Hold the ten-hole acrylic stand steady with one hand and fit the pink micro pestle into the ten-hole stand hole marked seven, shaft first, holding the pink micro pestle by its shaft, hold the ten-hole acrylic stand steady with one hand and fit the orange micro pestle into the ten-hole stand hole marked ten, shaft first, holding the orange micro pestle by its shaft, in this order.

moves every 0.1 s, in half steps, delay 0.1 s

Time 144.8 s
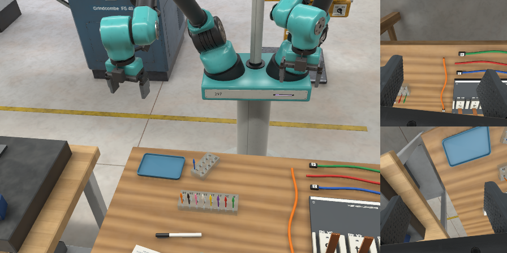C542 R441666477500600501593500465094 L570672489499600499594500465094

hold
R501500498500496500500 L498502499500498500500
R505502496497492501500 L496502498501496498500
R510506489497484501500 L492506494501490498500
R516510483500474500460 L487508491500484500460
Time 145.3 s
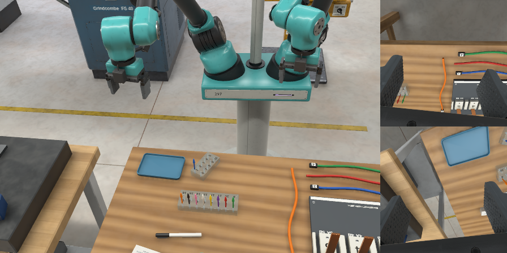C542 R441666477500600500595500469094 L570673488500600500594500467094

R522516475500462500460 L480512487500476500460
R527518471500450500460 L474514484500470500460
R532522465502440501460 L469518481503466499460
R538526462502432501460 L467520480504460500460
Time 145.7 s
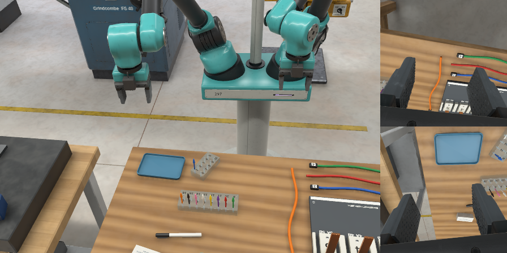C542 R447670471500600500600500501063 L565676485500600500599500486063

R542530459504424502460 L462526478509454500460
R545532458505418503461 L459528474515452501460
R548536455506412506500 L455532474522448505460
R550536456505408507500 L452532475525444509500
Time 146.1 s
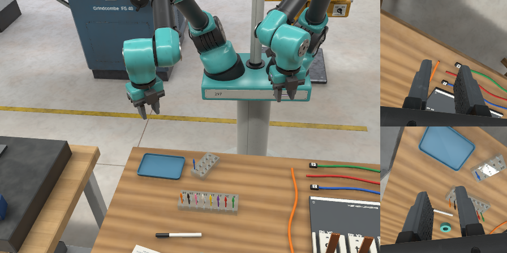C542 R458677461497600503577500564022 L555682479496599512596500527022

R549540454506402510500 L449536473530442511500
R549540454507400513500 L445538475532442517500
R545542454504400514500 L445538475533442524500
R544542455501400516500 L442538476532440530500
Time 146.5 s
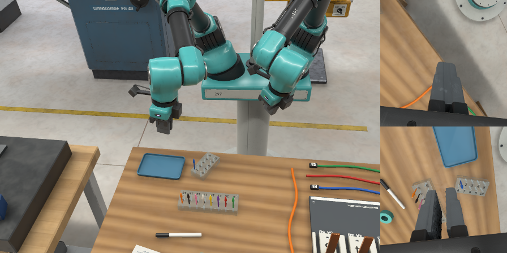C542 R468686451486599501511500599010 L543690474475592529575500566000

R540542455498402517500 L440538477530442534500
R538540454496406516500 L440536477527444539500
R531540453492410516500 L440536477522446543500
R531538455488414514500 L441534478518450543500
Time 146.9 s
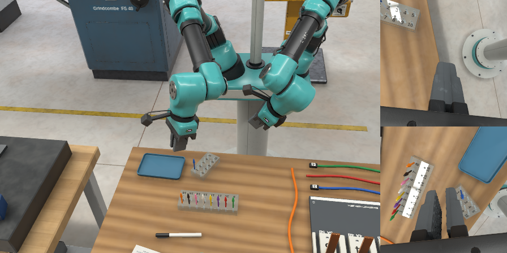C542 R476694442479597488450499586010 L531697469442576529545500589000

R528536456487422511500 L443532479513454543500
R523532456486432509500 L448530479509458543500
R519530460487440507500 L449526480505464541500
R519526465488450505500 L455522483503470538500
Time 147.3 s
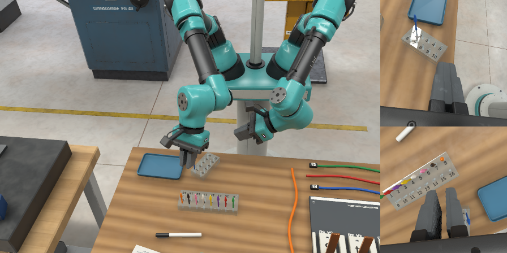C542 R482703431485593467408499540010 L517705464412547509510500599000

R517524468489460503500 L462520487501476532500
R513520471490470502500 L469518486500480530500
R510516476490482502500 L474512489499488524500
R511512483493492501500 L481510492498494517500
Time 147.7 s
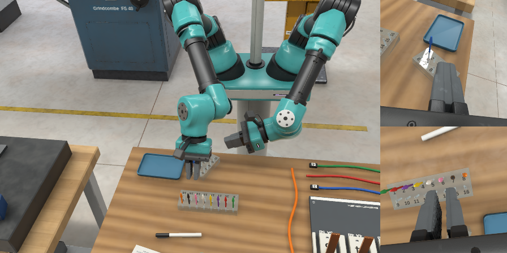C542 R486708425492590457402499517010 L510709460404527496496499600000

R507506490496498500500 L488506496499498511500
R503502495 L495504497
L498500499499500502500
hold
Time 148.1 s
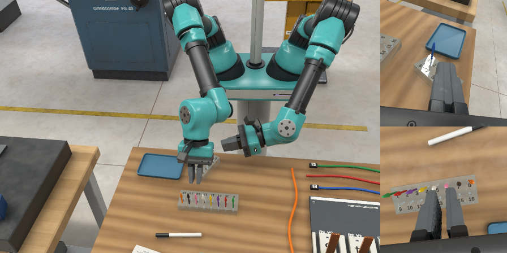C542 R487709423492589455401500516010 L508710460403523495495500600000

R500500500
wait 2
R501506503 L496504500
R500516509 L490510502
R501532512 L480522503
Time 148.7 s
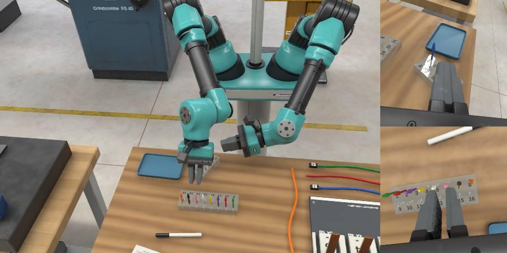C542 R487710424492589455401500517010 L507711460403522495495500600000

R501546512 L473532504
R500560509 L471540503
R498564504 L474542502
R499558497 L481542501
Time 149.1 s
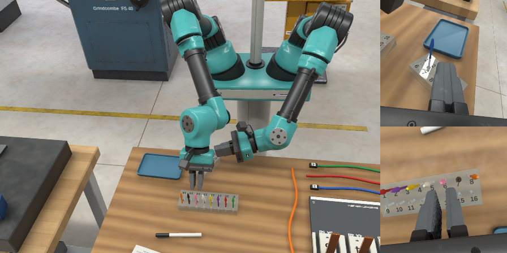C542 R487722426492589455401500517010 L501719460403522495495500600000

R499544493 L488534501
R498528490 L496524500
R498514492 L497514501
L500506500
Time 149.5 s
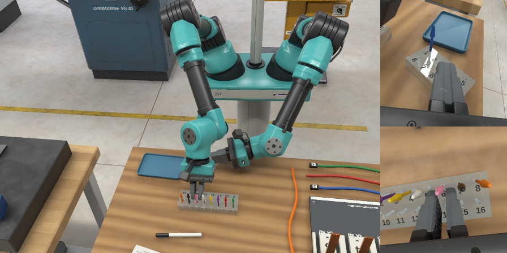C542 R486729425492589455401500517010 L500724460403522495495500600000

L500504500
R501500498500500500490
hold
R502500501
hold
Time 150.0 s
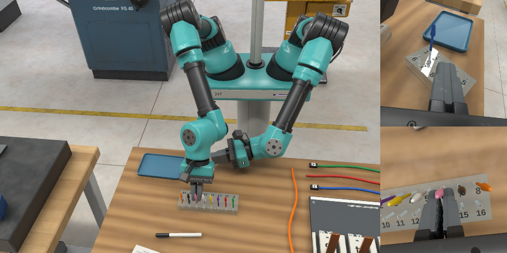C542 R486729424492589455401500517004 L499725460403522495495500600000

hold
hold
R500488500
R500474500
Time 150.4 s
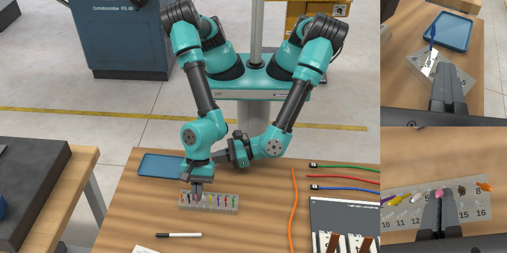C542 R486729424492589455401500517002 L499725460403522495495500600000

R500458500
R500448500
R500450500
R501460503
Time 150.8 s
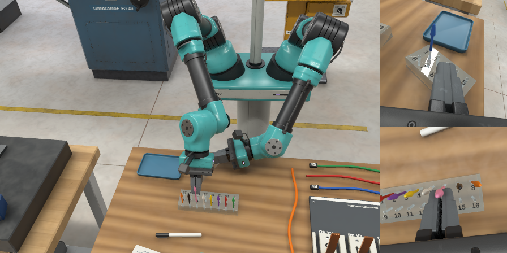C542 R486718424492589455401500517003 L499725460403522495495500600000

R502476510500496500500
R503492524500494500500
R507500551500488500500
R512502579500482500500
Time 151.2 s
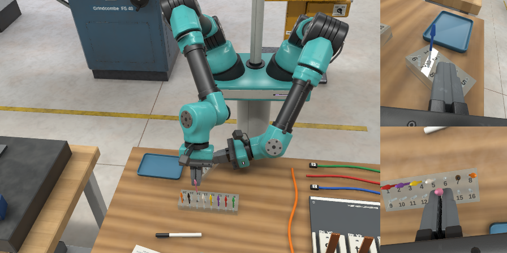C542 R487715428494589455401500513003 L499725460403522495495500600000

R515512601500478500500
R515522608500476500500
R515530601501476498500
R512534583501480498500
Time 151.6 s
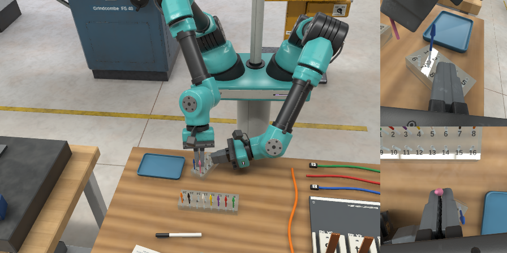C542 R491719453502589454400499494003 L499725460403522495495500600000

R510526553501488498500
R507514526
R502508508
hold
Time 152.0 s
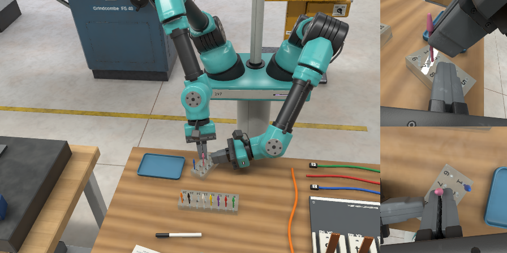C542 R492722460505589454401500489003 L499725460403522495495500600000

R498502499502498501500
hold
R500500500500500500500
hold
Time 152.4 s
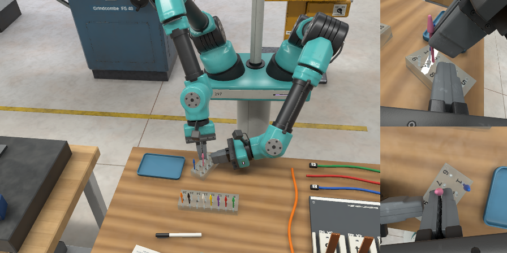C542 R492722460505589455401500488003 L499725460403522495495500600000

hold
R501500498
R501502494
R500504491
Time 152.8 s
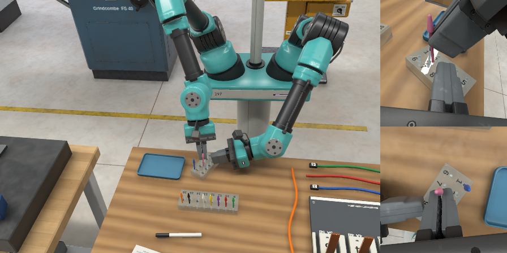C542 R492722460505589455401500488003 L499725460403522495495500600000

R500504491
R501504494
R501504498
R500504500
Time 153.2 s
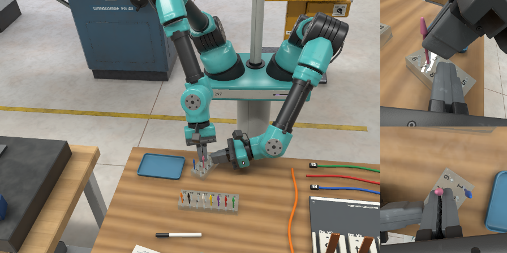C542 R492723458505589455401500488003 L499725460403522495495500600000

R500504500
R499504502
R499502506
R498502508
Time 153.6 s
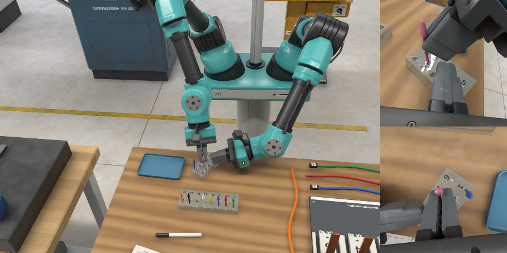C542 R492724459505589455401500488003 L499725460403522495495500600000

R498502508
R499506506
R500508504
R501510503
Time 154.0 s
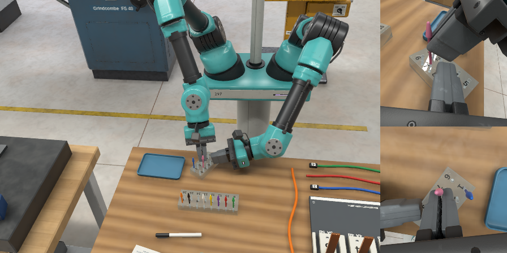C542 R492724460505589454401500488003 L499725460403522495495500600000

R501514503
R501516503
R500500500502500501500 L500500500500500500500
hold
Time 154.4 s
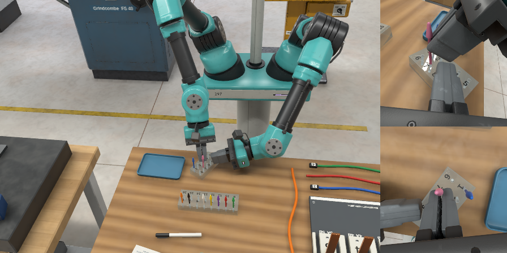C542 R492725460505588454401500488003 L499725460403522495495500600000

R502500501
hold
hold
hold
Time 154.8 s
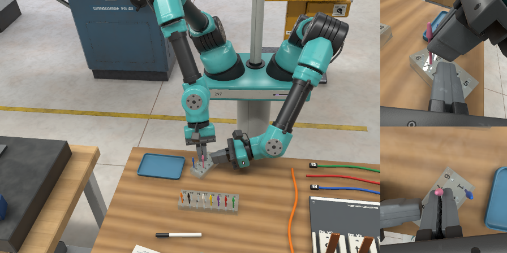C542 R492724460505589454401500489003 L499725460403522495495500600000

R501500503501500498508
L500502500
L500504500
hold
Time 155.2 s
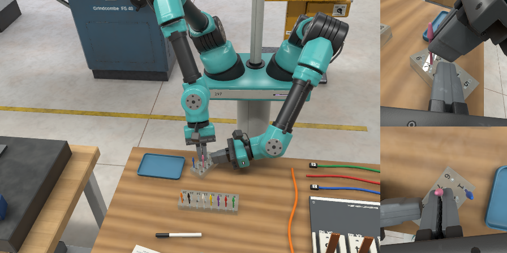C542 R492724460505589455401500489003 L499725460403522495495500600000

L500506500
R501500503
R500500504497500501500
R497500505496500500500
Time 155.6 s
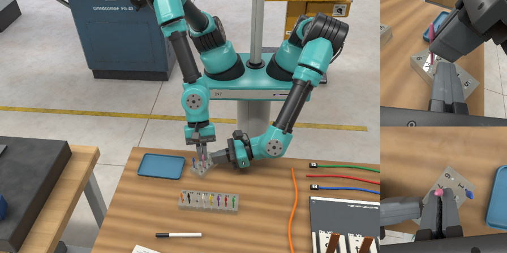C542 R492724461505589454401500489003 L499725460402521495495500600000

R497500505496500500500
R497502505
hold
hold
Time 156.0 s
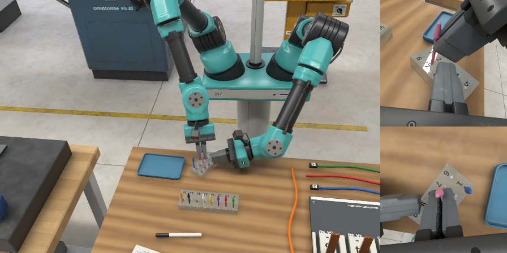C542 R491724462505588452401500489003 L500725460402521495495500600000

R500500500500500500500
hold
hold
hold
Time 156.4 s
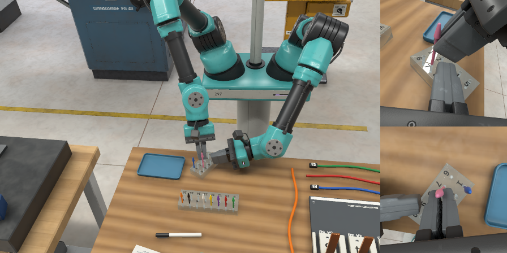C542 R491724462505588452401500489003 L499725460402521495495500600000

hold
hold
hold
R500502500
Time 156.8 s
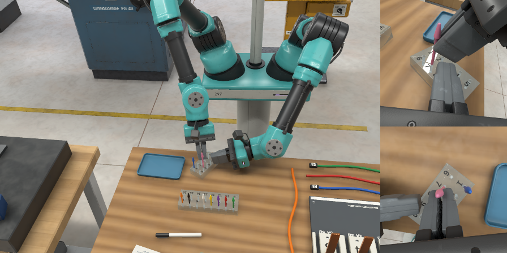C542 R491724462505588452401500489003 L499725460402521495495500600000

R500506500
R500510500
R499512502
R499512502
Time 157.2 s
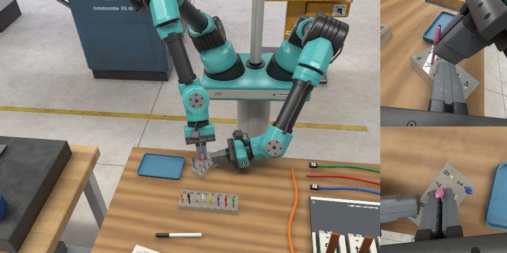C542 R491726462505587452401500489003 L499725460402521495495500600000

R500512500
R500510500
R500508500
R500506500
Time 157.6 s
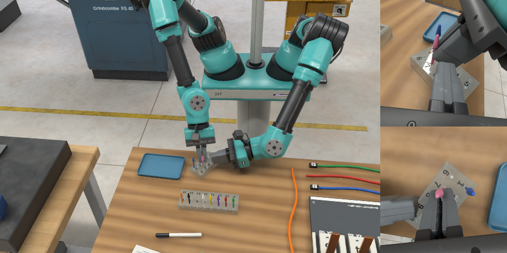C542 R491728462505587452401500489003 L499725460402521495495500600000

R500506500
hold
hold
R500500500500500500510
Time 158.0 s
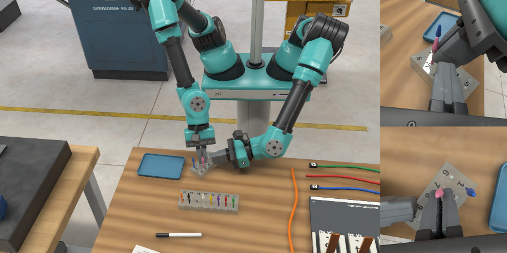C542 R492729462505588452401500489003 L499725460402521495495500600000

R500500500500500500506
hold
hold
hold
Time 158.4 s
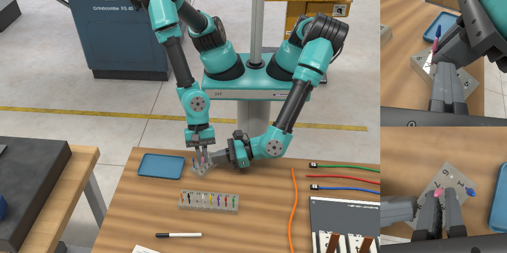C542 R491729462505588452401500489008 L499725460402521495495500600000

R498492504
R498478508
R496460503
R495446493500502500500
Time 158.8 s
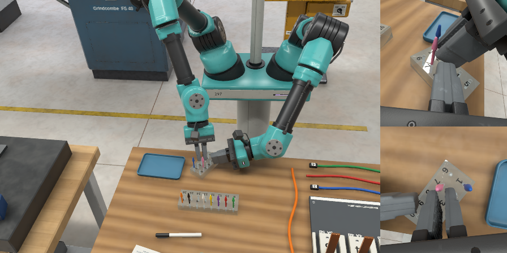C542 R491724462505587452401500489008 L499725460402521495495500600000

R488444476500506500500
R480454457502512501500
R475464444502514501500
R469476427503518499500
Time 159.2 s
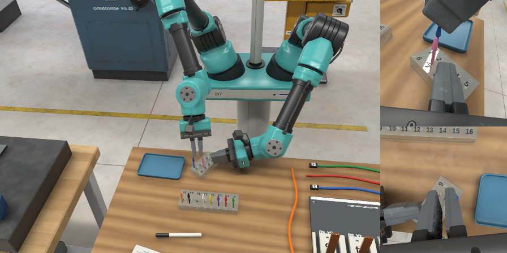C542 R488715456503588452400500495008 L499725460402521495495500600000

R456492404504524500500
R454510399504526502500
R459520410502522501500
R470518437502516501500
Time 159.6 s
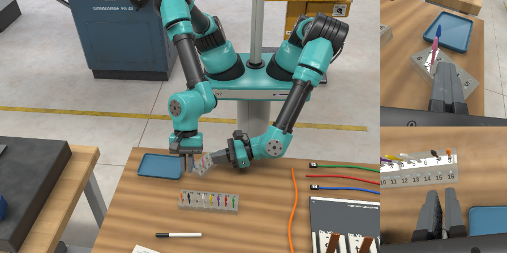C542 R478715434495589455401500513008 L499725460402521495495500600000

R485512465
R492506485499504502500
hold
R498500499
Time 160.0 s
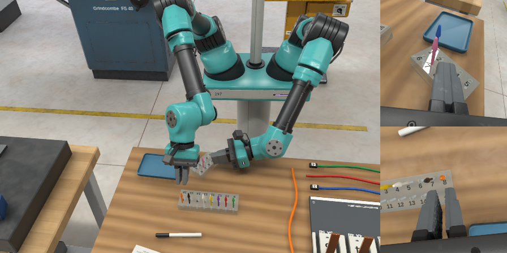C542 R476716430492589455401500517008 L499725460402521495495500600000

hold
hold
R500504500
R501512498
R499522497
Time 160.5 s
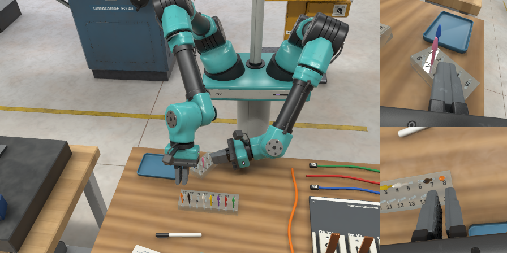C542 R476717430492589455401500517008 L499725460402521495495500600000

R500532496
R500538496
R498540495
R498534492
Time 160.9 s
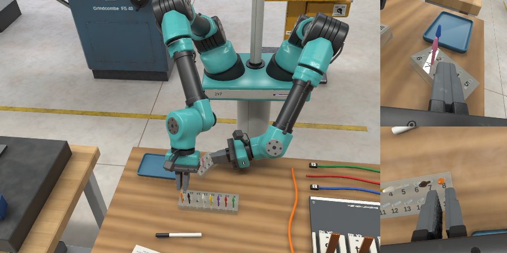C542 R476723429492589455401500517008 L499725460402521495495500600000

R500526491
R499516493
R498506495
hold
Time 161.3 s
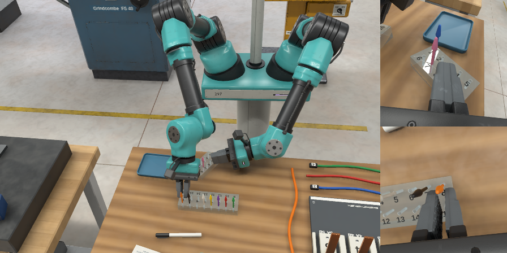C542 R476729427492589455401500517008 L499725460402521495495500600000

hold
R500500500500500500491
hold
hold
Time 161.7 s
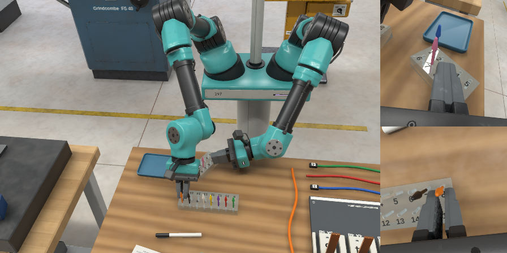C542 R476729427492589455401500517004 L499725460402521495495500600000

hold
hold
hold
hold
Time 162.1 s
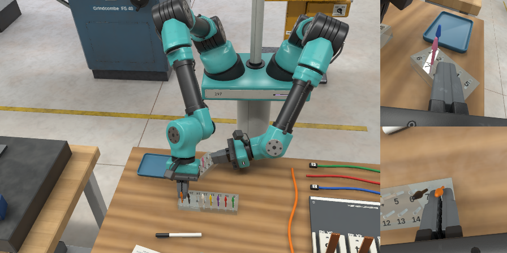C542 R476729427492589455401500517003 L499725460402521495495500600000

hold
hold
hold
hold
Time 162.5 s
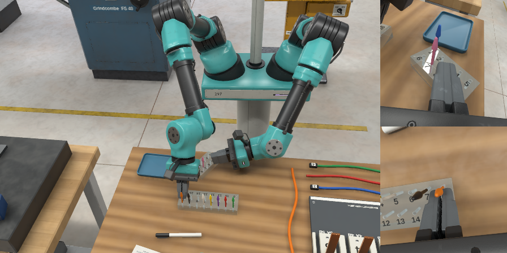C542 R476729427492589455401500517003 L499725460402521495495500600000

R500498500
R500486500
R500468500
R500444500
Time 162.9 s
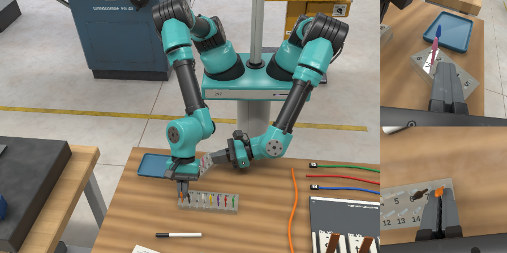C542 R476728427492589455401500517003 L499725460402521495495500600000

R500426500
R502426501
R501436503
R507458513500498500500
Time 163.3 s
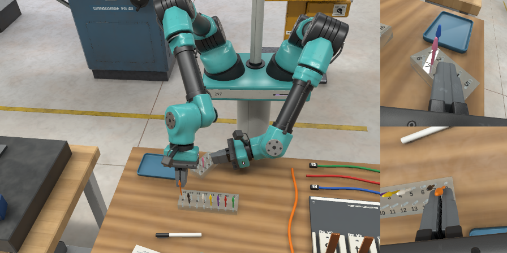C542 R476714427492589455401500517003 L499725460402521495495500600000

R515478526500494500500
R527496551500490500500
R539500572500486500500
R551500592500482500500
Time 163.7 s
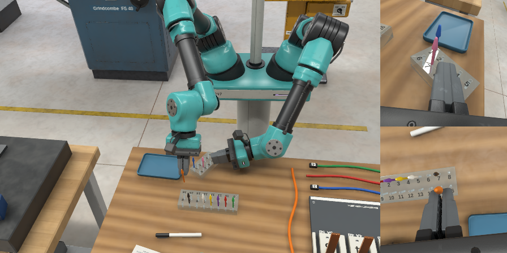C542 R479708433494589455401500513003 L500725460402521495495500600000

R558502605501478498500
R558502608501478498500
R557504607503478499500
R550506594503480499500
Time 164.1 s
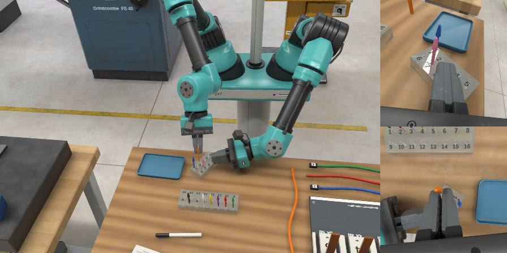C542 R491707455501589454400500498003 L499725460402521495495500600000

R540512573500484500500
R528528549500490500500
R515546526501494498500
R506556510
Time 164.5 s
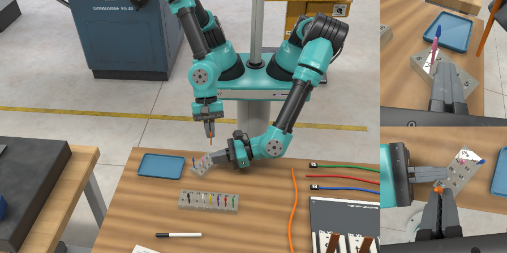C542 R500710472505589455401499486003 L499725460402521495495500600000

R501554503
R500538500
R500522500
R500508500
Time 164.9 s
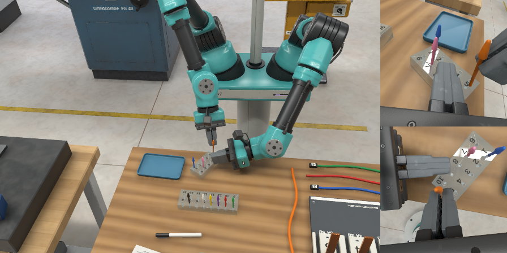C542 R500721473507589455401500485003 L500725460402521495495500600000

hold
hold
R498502499
R499502497
R500502496497500501500
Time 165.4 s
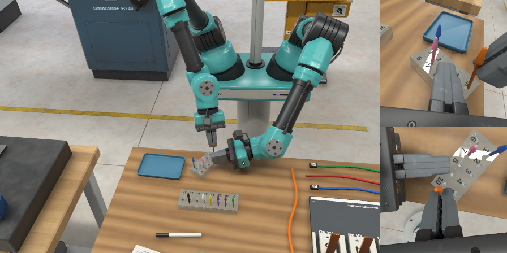C542 R500722473507589455401500485003 L499725460402521495495500600000

R502502496496500500500
R500502496496500498500
R500502496496500498500
R500502496496500500500
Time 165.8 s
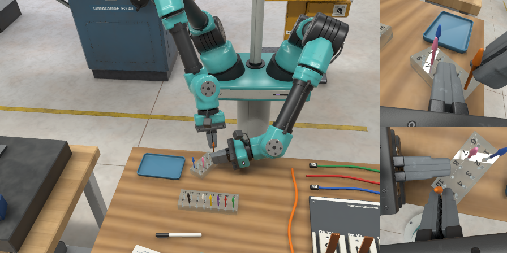C542 R501722472507588453401500485003 L499725460402521495495500600000

R499502497
R499504497498500499500
R501504498
R501504498
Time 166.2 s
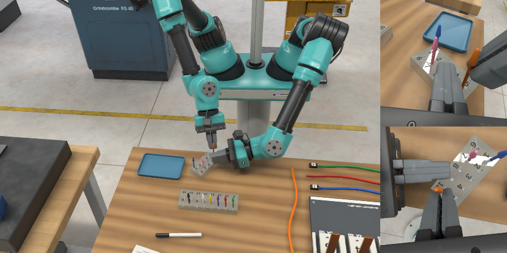C542 R501723471507587451401500485003 L499725460402521495495500600000

R500504500
R500506500
R500506500
R500506500
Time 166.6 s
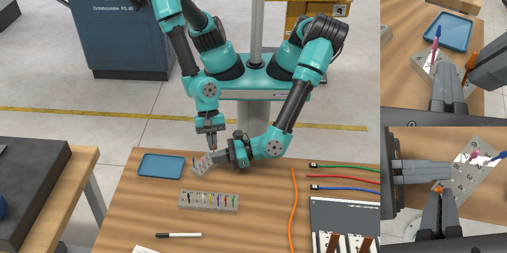C542 R501724471507587451401500485003 L499725460402521495495500600000

hold
hold
R500502500500500500508
hold
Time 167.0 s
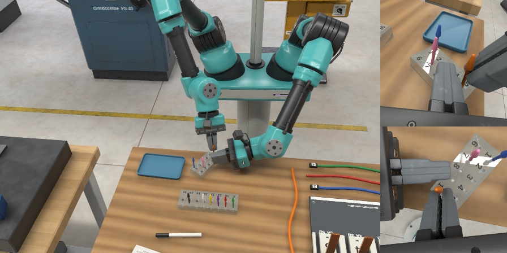C542 R501724471507587451401500485003 L499725460402521495495500600000

hold
hold
R499502502
hold
R498500504502500501500
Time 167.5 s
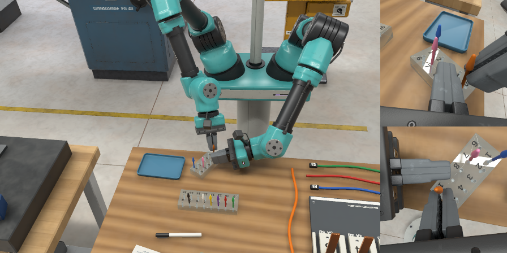C542 R501725472508587451401500485003 L499725460402521495495500600000

R499500506
R499500506502500501500
hold
R499500502
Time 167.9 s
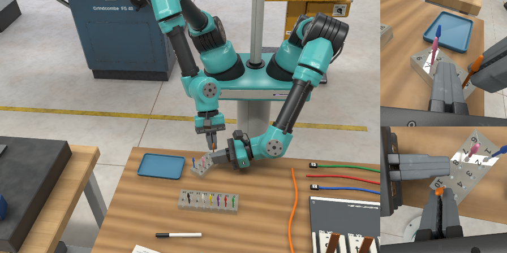C542 R500725473507587452401500485003 L499725460402521495495500600000

R500502500
R500506500
R500510500
R500510500
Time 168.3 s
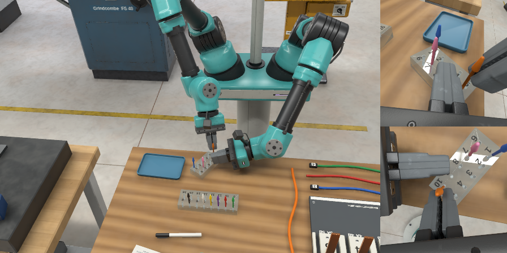C542 R500725473507587452401500485003 L499725460402521495495500600000

R500510500
R500512500
R498510499
R498510499
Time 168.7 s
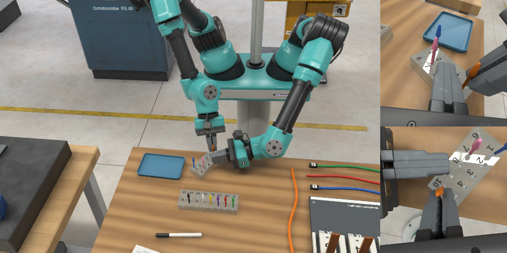C542 R500728473507587452401500485003 L499725460402521495495500600000

R500506500
R500504500
R500502500
hold
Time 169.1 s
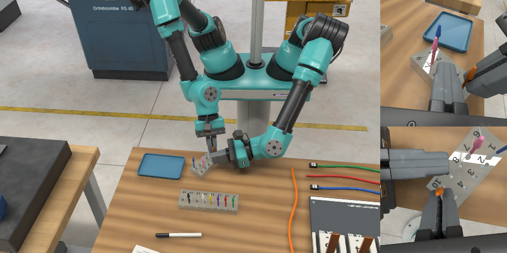C542 R500729473507587452401500485003 L499725460402521495495500600000

hold
R500502500500500500510
R500502500500500500506
hold
hold
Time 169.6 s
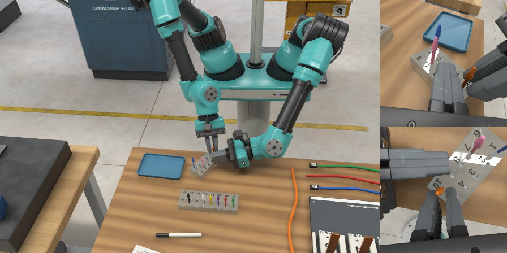C542 R500729473507587451401500485008 L499725460402521495495500600000

hold
hold
R499494502
R500482504
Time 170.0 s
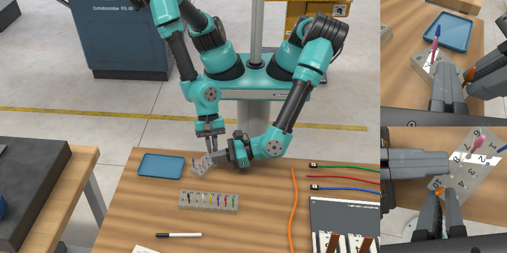C542 R500729473507587452401500485008 L499725460402521495495500600000

R499464506
R500446504
R500434504500502500500 L504500500
R499430511500508500500 L515490501
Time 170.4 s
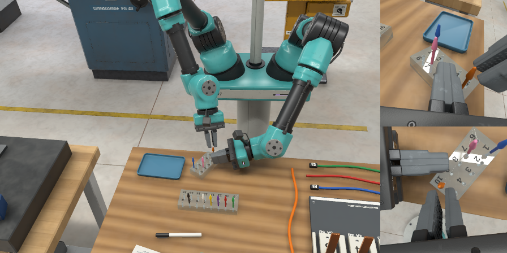C542 R500720474507587451401500485008 L500725460402521495495500600000

R501436519502516501500 L533470502
R502452526502524501500 L554452501
R500472525500524500532 L560452502500500500530
R500488518500518500500 L551462502
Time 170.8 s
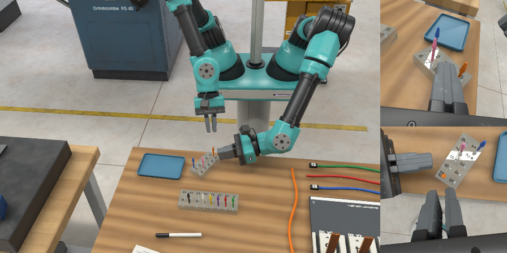C542 R500707478501587451400500498008 L509717461403522495495500600000

R500498509500512500500 L533474502
R501500503 L513488500
hold
hold
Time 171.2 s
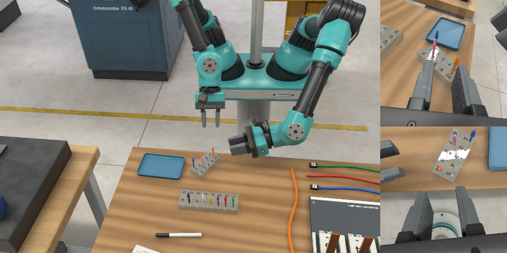C542 R500707480497587451400500506036 L514713461403522495495500600030

hold
hold
hold
hold
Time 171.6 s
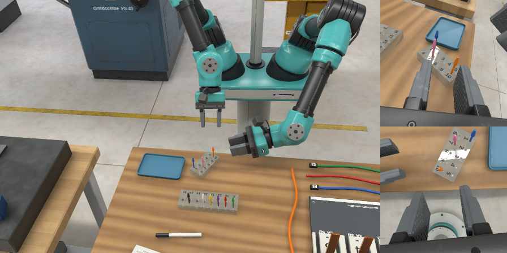C542 R500707480497587451400500506040 L514713461403522495495500600030

hold
hold
hold
hold
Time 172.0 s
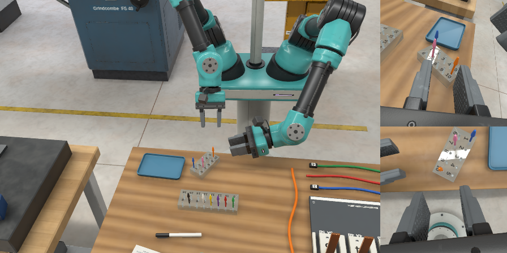C542 R500707480497587451400500506040 L514713461403522495495500600030

hold
hold
hold
hold
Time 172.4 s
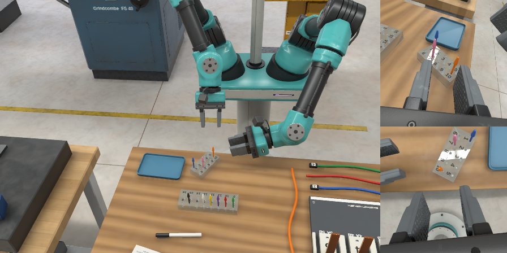C542 R500707480497587451400500506040 L514713461403522495495500600030

hold
hold
hold
hold
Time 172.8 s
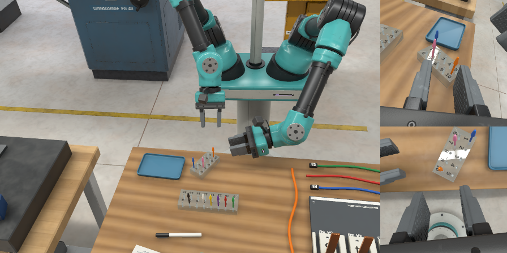C542 R500707480497587451400500506040 L514713461403522495495500600030

done
